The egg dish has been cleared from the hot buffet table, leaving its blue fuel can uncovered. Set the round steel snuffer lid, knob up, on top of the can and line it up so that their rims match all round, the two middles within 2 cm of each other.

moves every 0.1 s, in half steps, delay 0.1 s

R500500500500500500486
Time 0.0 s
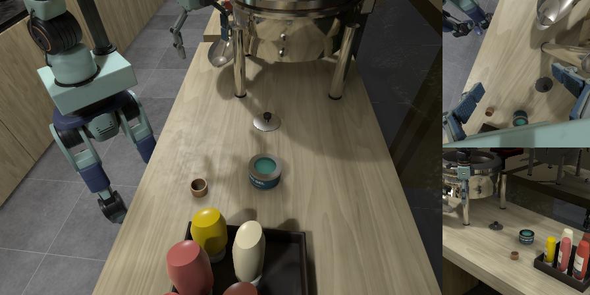C546 R477595441500600500580500560138e395494443

R509504493500496500500
R523510483498488498474
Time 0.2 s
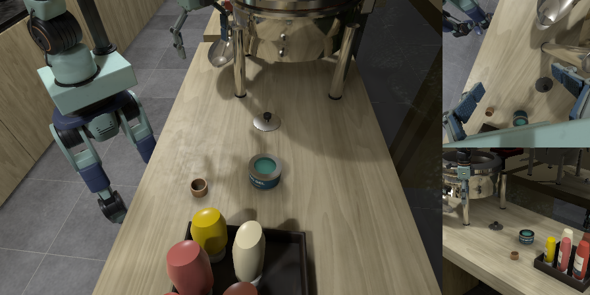C546 R478595441500600500580500560134e395494443

R541518468497482495500
R557526456497480495481
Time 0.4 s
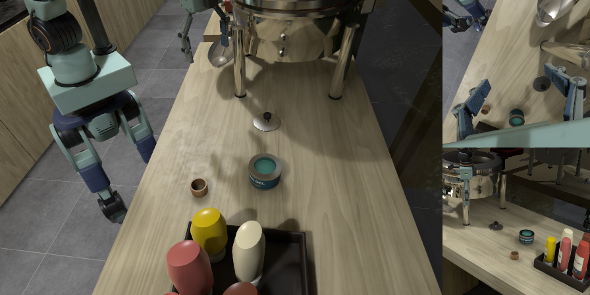C546 R481596438501600499576500564111e397495442

R570532450497482495500
R574536450497482495478
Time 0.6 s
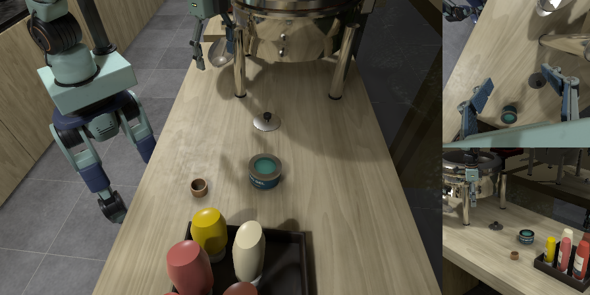C546 R488599433502600498571500570100e403497439

R575536456497482495500
R580538461497480493478
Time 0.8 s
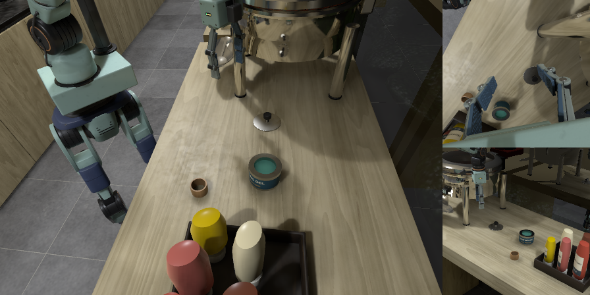C546 R496603428503600497566500575086e410501435

R581544471497480493500
R577552483497482493484
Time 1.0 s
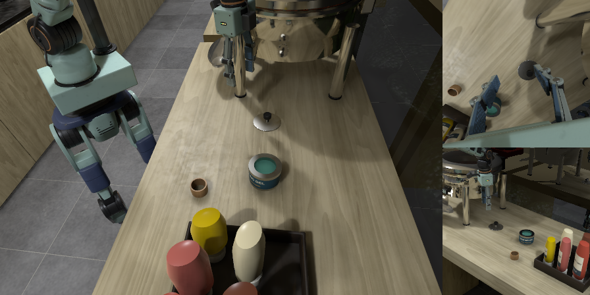C546 R505608424505600497560499580072e417506431

R568562492497482493500
R555574496497482495500
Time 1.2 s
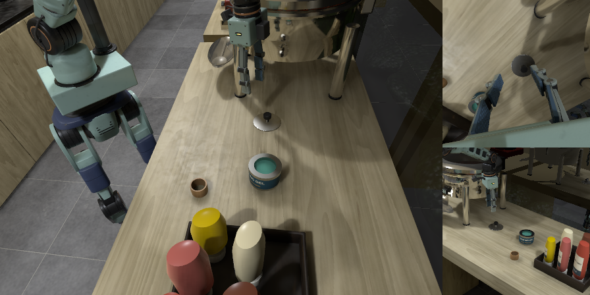C546 R513614422507600496555499584062e424513429

R539580496497482495500
R527576498497480493500
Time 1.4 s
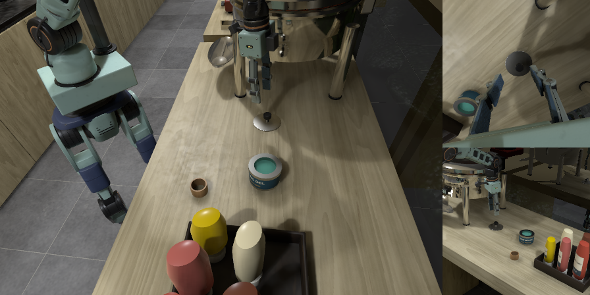C546 R518623422508600496549500587062e430519428

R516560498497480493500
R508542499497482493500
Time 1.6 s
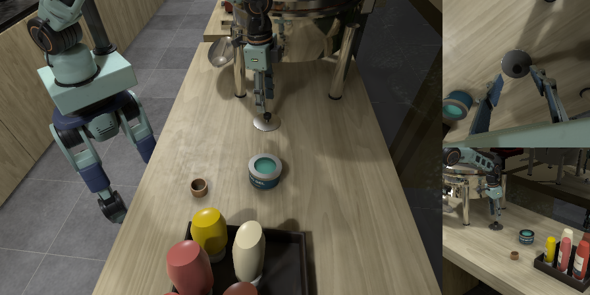C546 R521631421510599496542500591062e433523426

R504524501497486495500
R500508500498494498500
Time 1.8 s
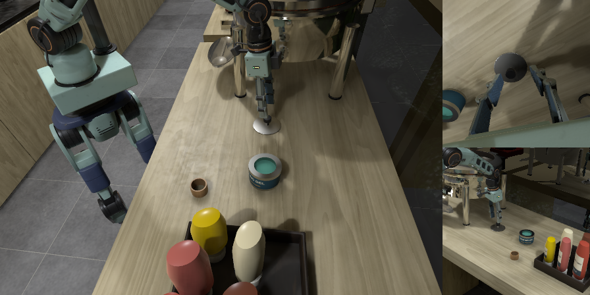C546 R521635421512599495536500593062e434525426

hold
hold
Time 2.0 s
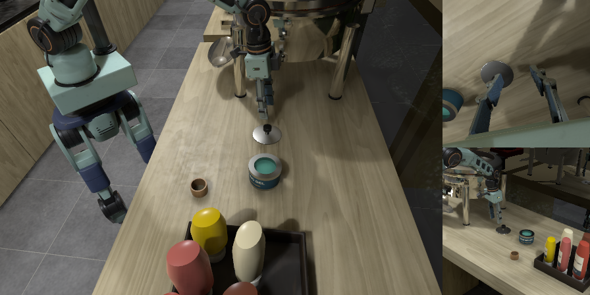C546 R521635421513599495535500594062e435525425

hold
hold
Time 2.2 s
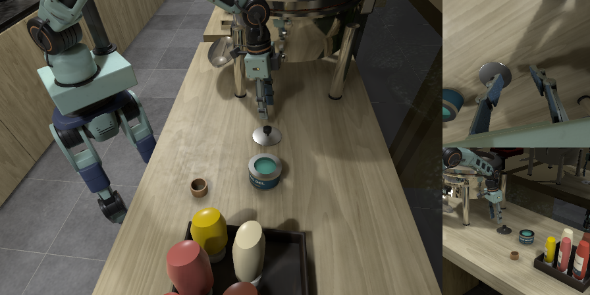C546 R521635421513599495535500594062e434525425

R498500484
R495502465
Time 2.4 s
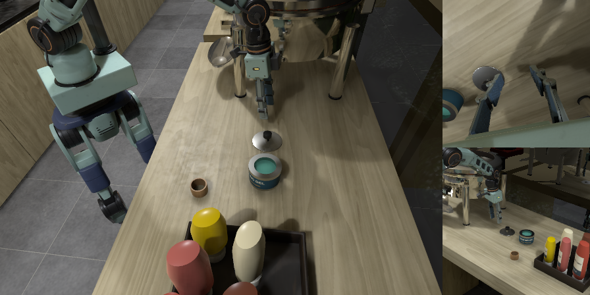C546 R521635421513599495535500594062e434525425

R492502446
R493504436
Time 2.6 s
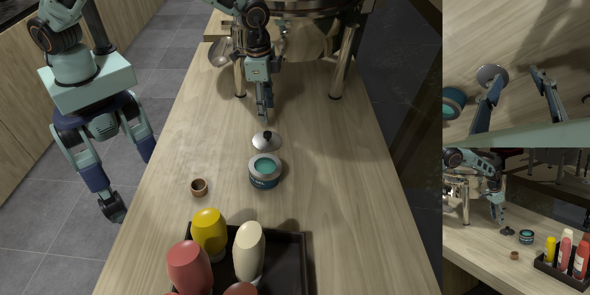C546 R521635416513599495535500594062e434525424

R496518443
R500534462
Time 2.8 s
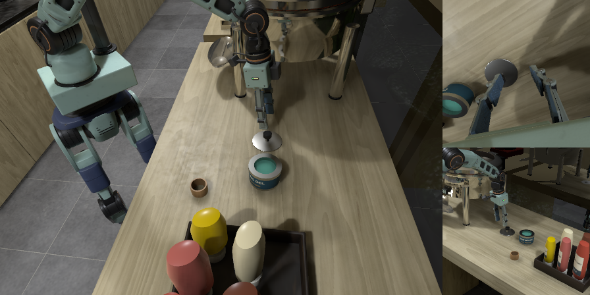C546 R520636409513599495535500594062e433526420

R501536480
R501534494
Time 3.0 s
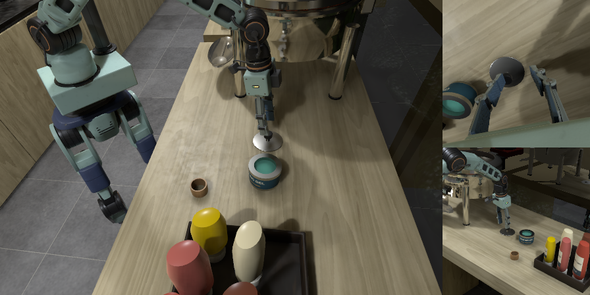C546 R520639405513599495535500594061e434528418

R502528500502500500500
hold
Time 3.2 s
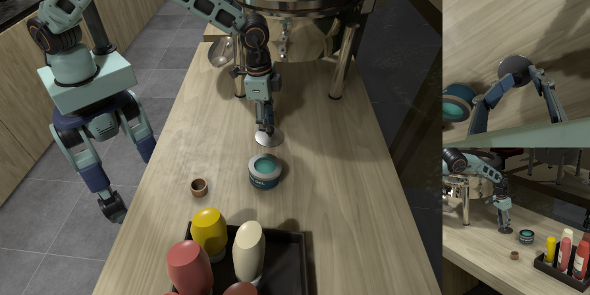C546 R520642405513599495535500594057e434530418

hold
hold
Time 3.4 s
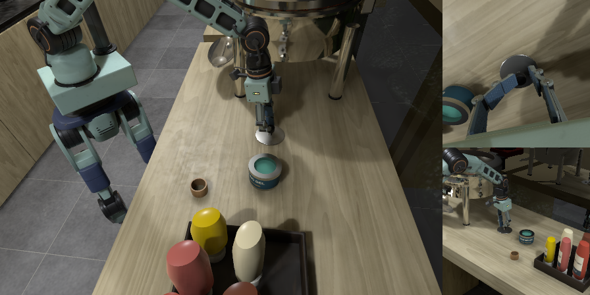C546 R520642405513599495535500594056e435530417

R510504503
R517504507500502502500
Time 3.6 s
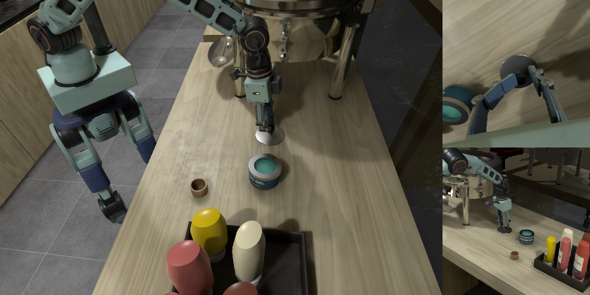C546 R520642405513599495535500594056e435530417

R513504506
hold
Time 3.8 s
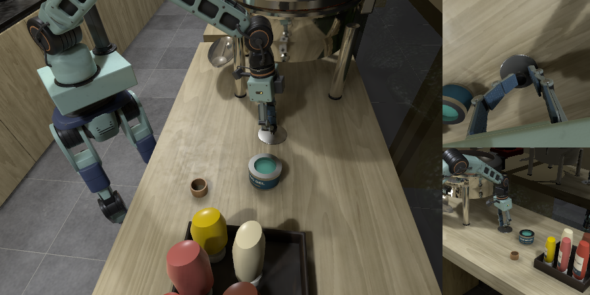C546 R523643406513599495536500593055e436532418

hold
hold
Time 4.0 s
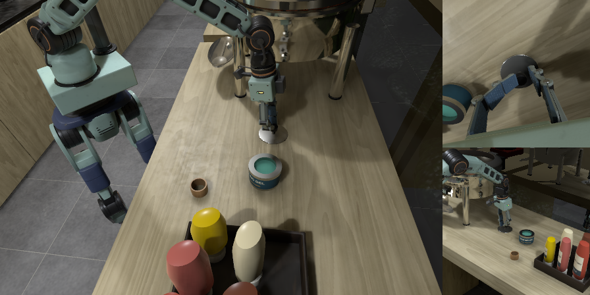C546 R523643406513599495536500593055e437532418

R512502504
R519502507500498498500
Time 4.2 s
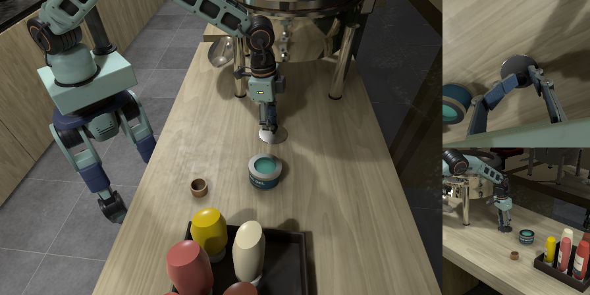C546 R523643406513599495536500593055e437533418

R515504506
hold
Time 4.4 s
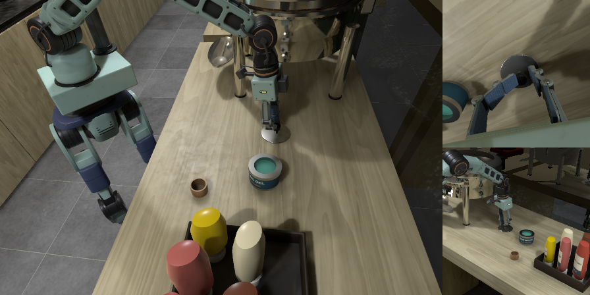C546 R525643407513599495535500594055e438534419

hold
R511502506
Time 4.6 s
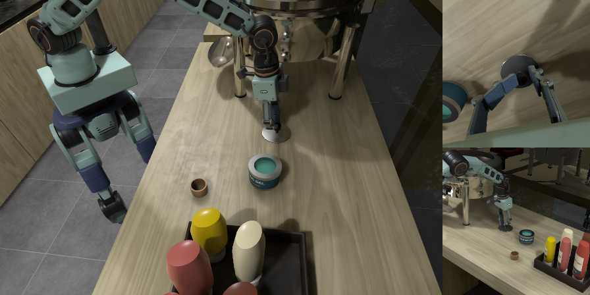C546 R525643407514599495535500594055e438534419

R519502509500500502500
R513502506
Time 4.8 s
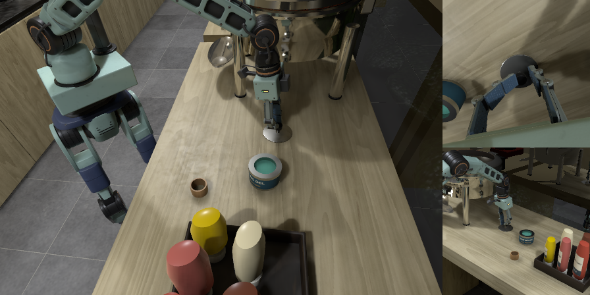C546 R527643407513599495535500594055e439534419

R506502501
hold
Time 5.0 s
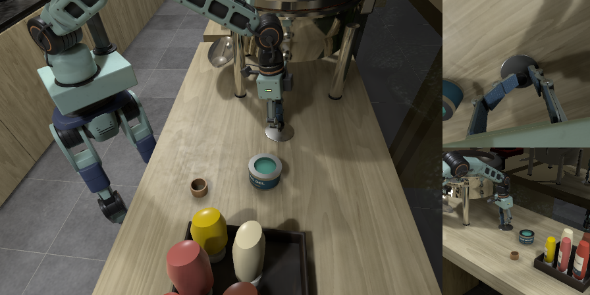C546 R528643408513599495535500594055e440536420

hold
R502484500
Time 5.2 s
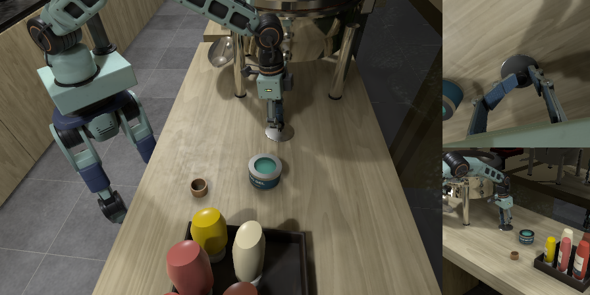C546 R528643408513599495535500594056e440536420

R500464502
R500458500500500498500e486482496
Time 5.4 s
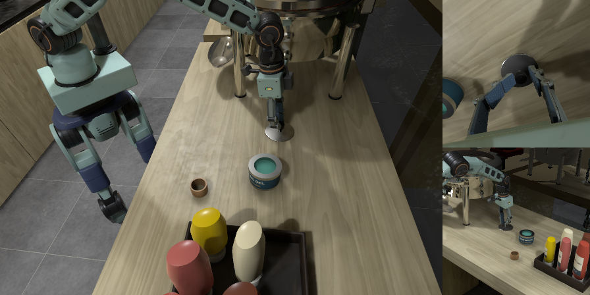C546 R528640408513599495535500594057e440536420

R500466500e489486494
R500482500
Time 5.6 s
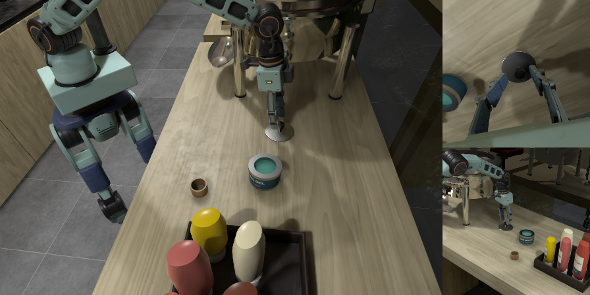C546 R528636408513599495535500594060e438533420

hold
R500500500
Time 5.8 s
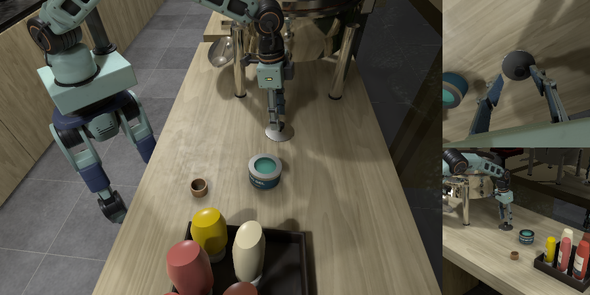C546 R528634408513599495535500594062e438532419

hold
R502502500
R506518503
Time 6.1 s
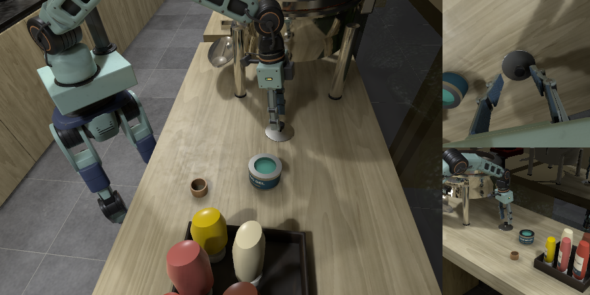C546 R528634408513599495535500594062e438533419

R511534506
R511540506
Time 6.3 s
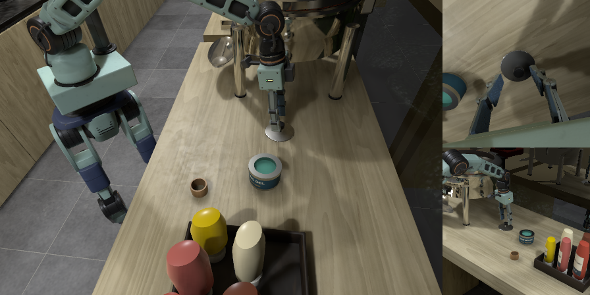C546 R529637408513599495535500594062e438534419

R510534503
R504518501
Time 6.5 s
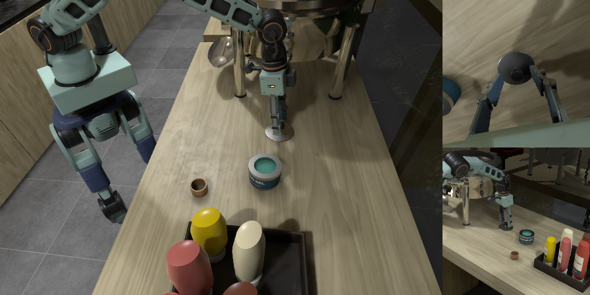C546 R530641409513599495535500594062e440536420

R502506500
hold
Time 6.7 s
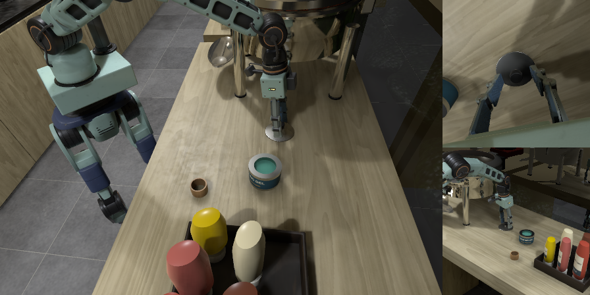C546 R531643409513599495535500594062e441538420

R500500500
R500500500500500500460
R500500500500500500460
R500500500500500500460
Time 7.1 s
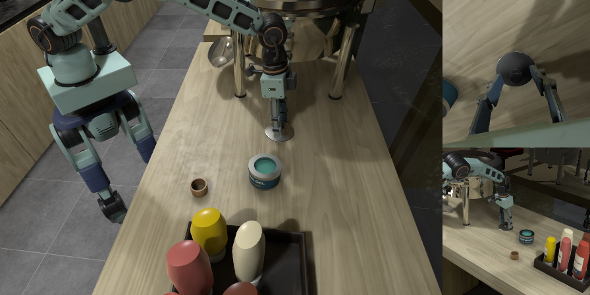C546 R531643409513599495535500594062e441538420

R500500500500500500460
R500500500500500500460
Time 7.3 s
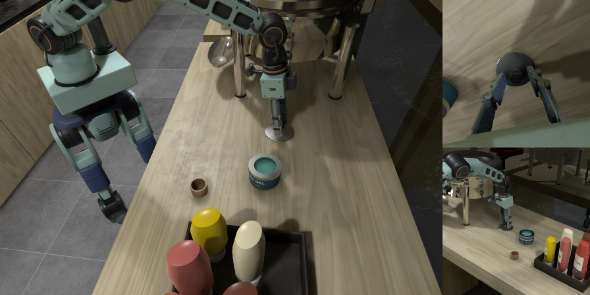C546 R531643409513599495535500594042e441538420

R500500500500500500472
hold
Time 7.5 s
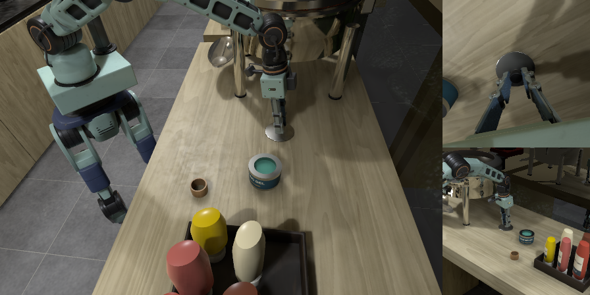C546 R531643409513599495535500594024e441538420

hold
R500496500
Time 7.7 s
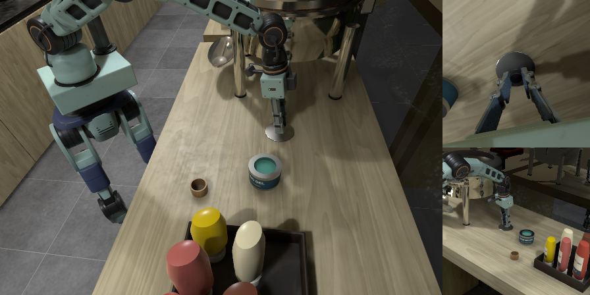C546 R531643409513599495535500594024e441538420

R500476500
R498452498
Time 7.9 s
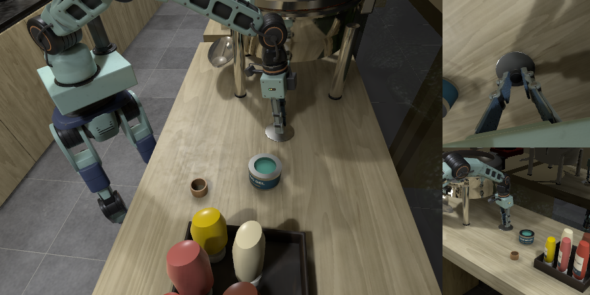C546 R531643409513599495535500594024e441538420

R494426487
R490412472
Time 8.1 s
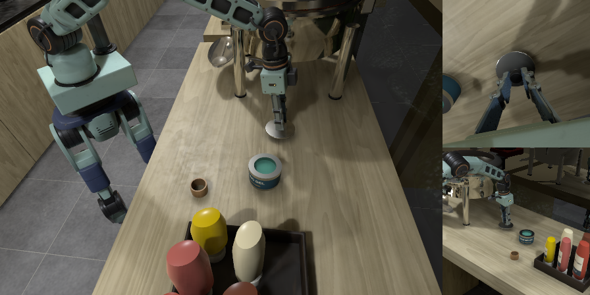C546 R531638409513599495535500594024e440536420

R481420449500500502500
R472438425
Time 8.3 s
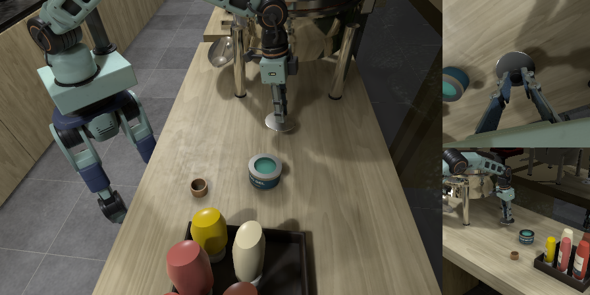C546 R530628406514599495535500594024e437532420

R466466412
R465484404
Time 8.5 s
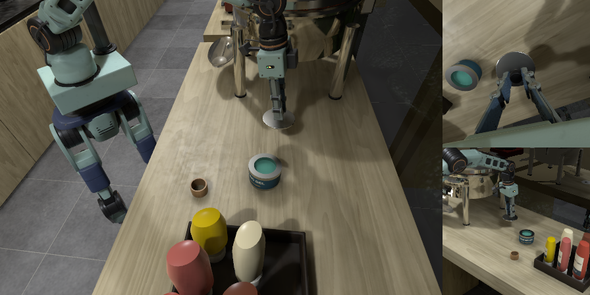C546 R526621398513599495535500594024e434529417

R464496400
R464502402
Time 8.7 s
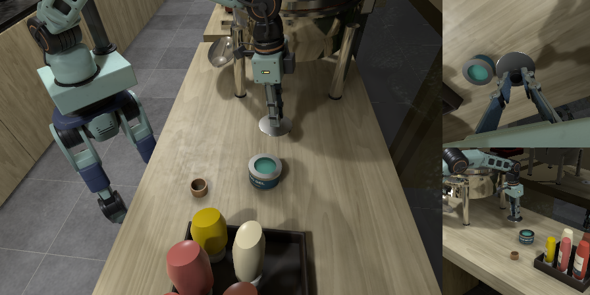C546 R523619387513599495535500594024e431529413

R465510408
R469518423
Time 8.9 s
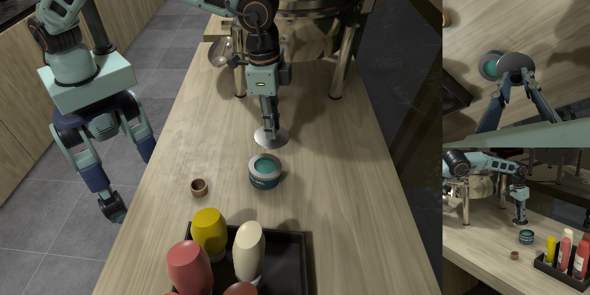C546 R519619376513599495535500594024e429530408

R481526449
R490528474
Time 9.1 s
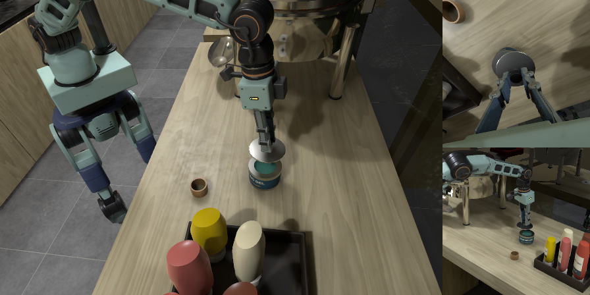C546 R515621368513599495535500594024e427532404

R497516492
hold
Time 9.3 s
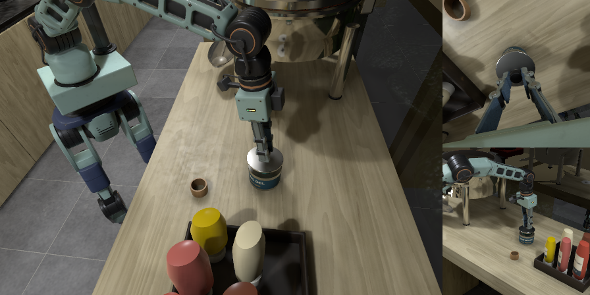C546 R514624364513599495535500594024e427534402

R500500500
hold
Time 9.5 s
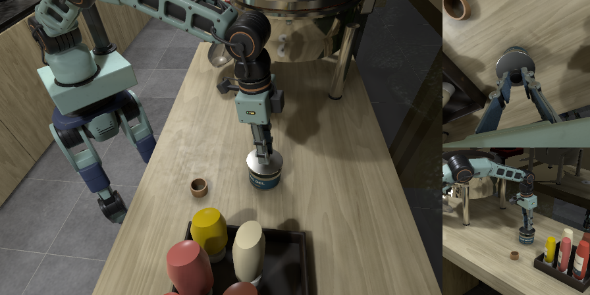C546 R514625364513599495535500594024e427534402

hold
R500504502
R500508502
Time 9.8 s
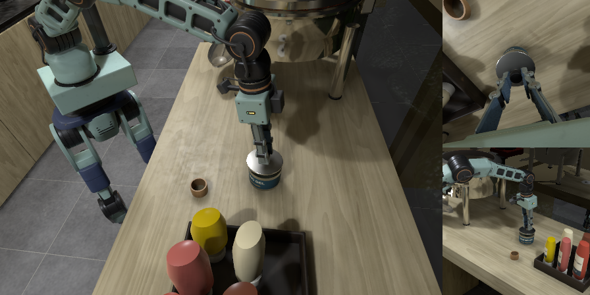C546 R514625364513599495535500594024e427534402

R500510500
R502510500
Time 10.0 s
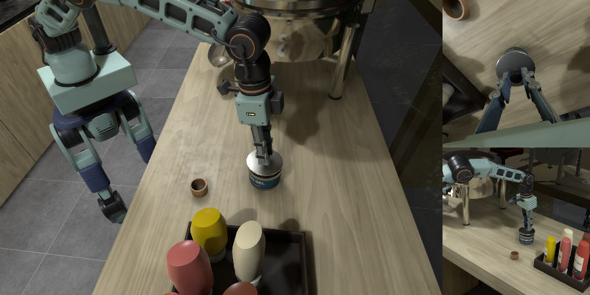C546 R514626364513599495535500594024e427534402

R502510500
R500508500
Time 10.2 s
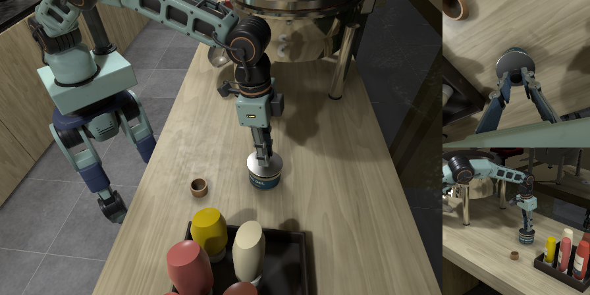C546 R514627364513599495535500594024e428535402

R500508500
R500510500
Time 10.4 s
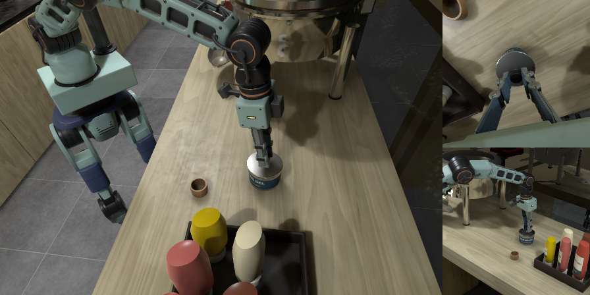C546 R514628364513599495535500594024e428535402

R500510500e495504493
R500510500
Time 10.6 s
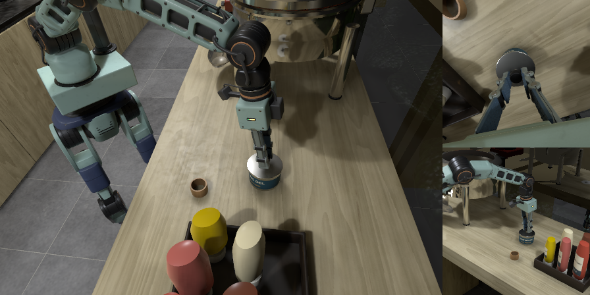C546 R514629364513599495535500594024e428536402

R500500500
hold
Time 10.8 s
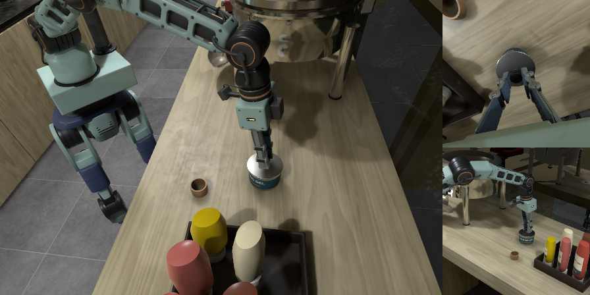C546 R514629364513599495535500594024e427536401

hold
hold
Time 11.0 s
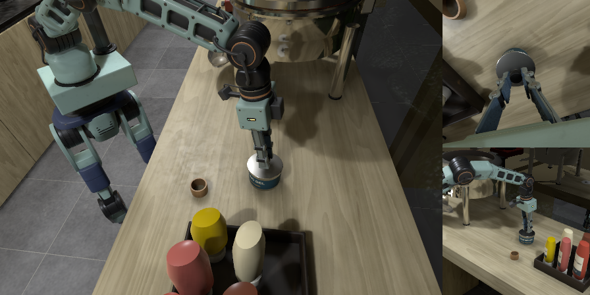C546 R514629364513599495535500594024e427536401

hold
hold
R500500500500500500522
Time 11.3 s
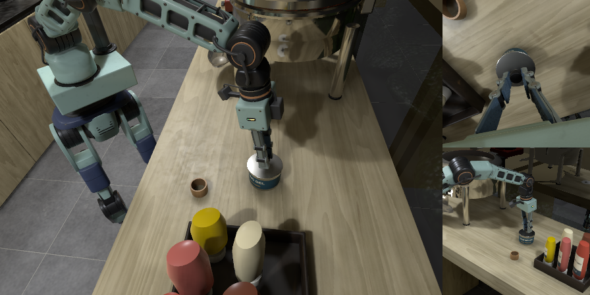C546 R514629364513599495535500594024e427536401

hold
hold
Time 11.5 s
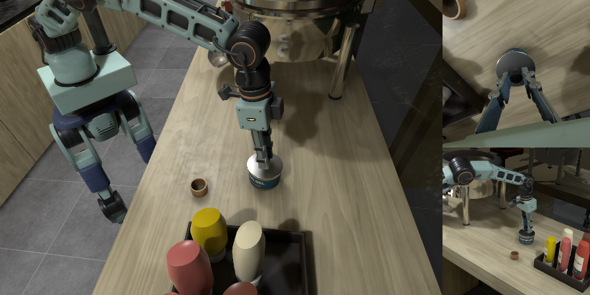C546 R514629364513599495535500594031e427536401

hold
hold
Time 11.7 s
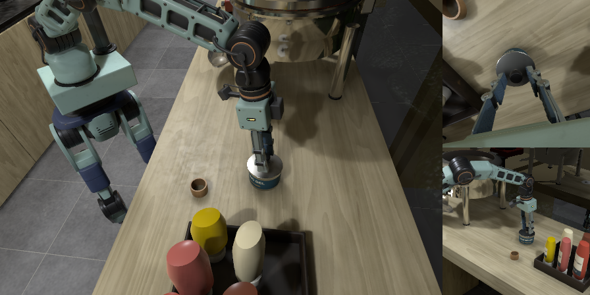C546 R514629364513599495535500594046e427536401

hold
R498490502500500500516
R496472501
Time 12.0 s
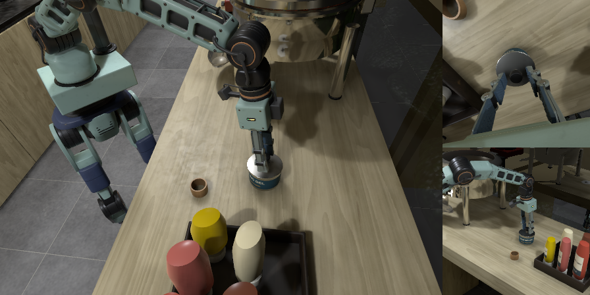C546 R514629364513599495535500594046e427536401

R492446503500500500529
R490422503
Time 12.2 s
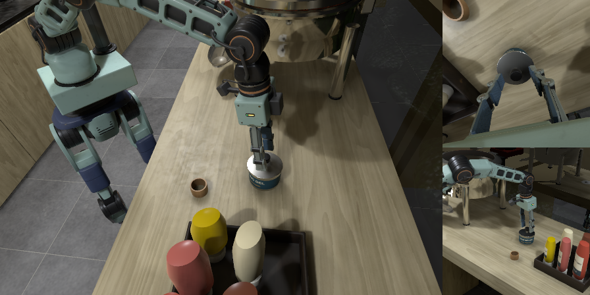C546 R513623365513599495535500594071e426533402

R487412504500500500519
R489416504
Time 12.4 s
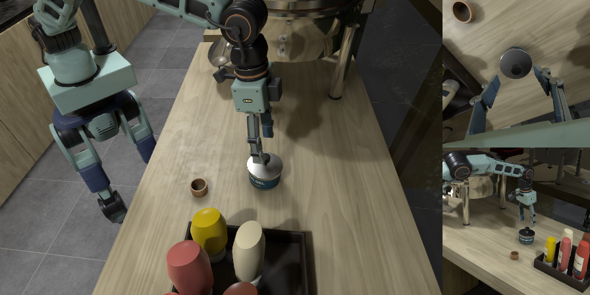C546 R512616365513599495535500594079e425530403

R491432505
R493456503
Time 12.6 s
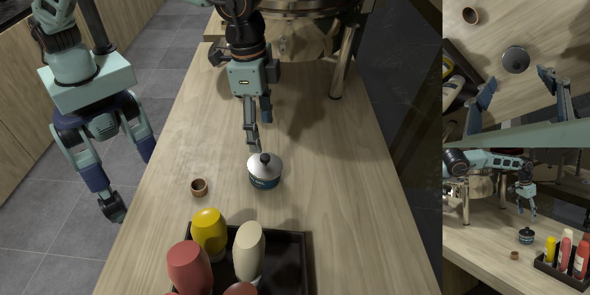C546 R511606365513599495535500594090e423527404

R498476502
R500490500
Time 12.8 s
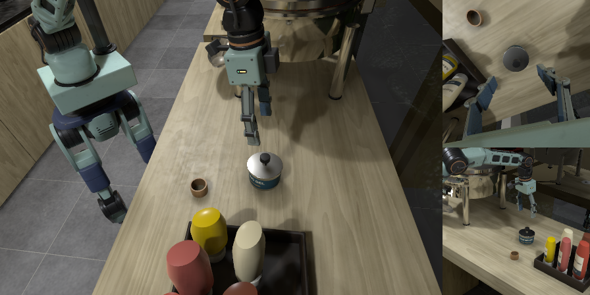C546 R510603366513599495535500594090e422525405

R500498500
hold
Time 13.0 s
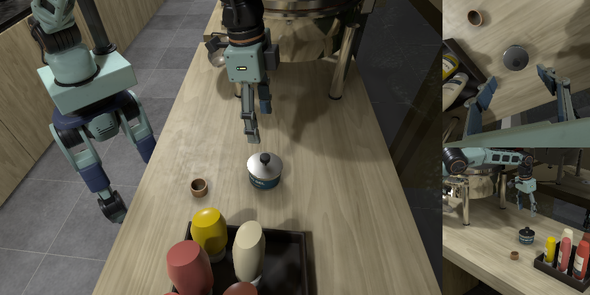C546 R510602366513599495535500594090e422525406

hold
hold
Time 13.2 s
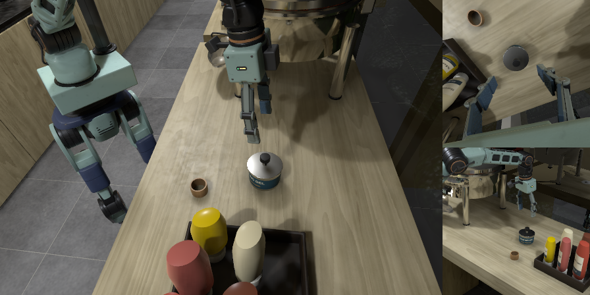C546 R510602366513599495535500594090e422525406

hold
hold
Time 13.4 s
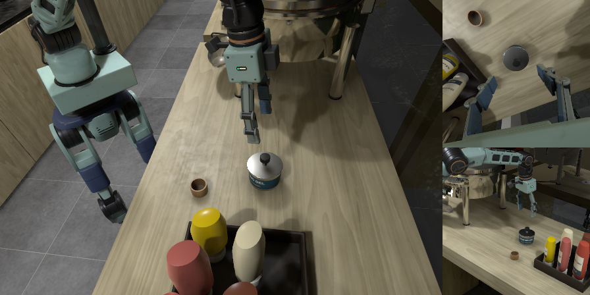C546 R510602366513599495535500594090e422525406

hold
hold
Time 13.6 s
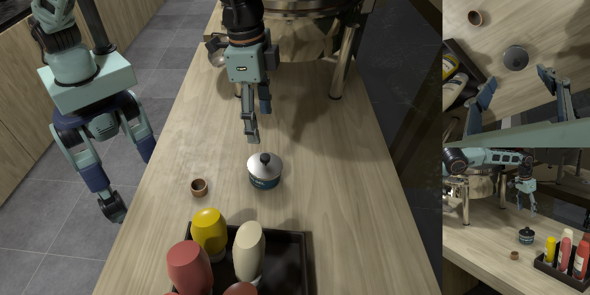C546 R510602366513599495535500594090e422525405

done
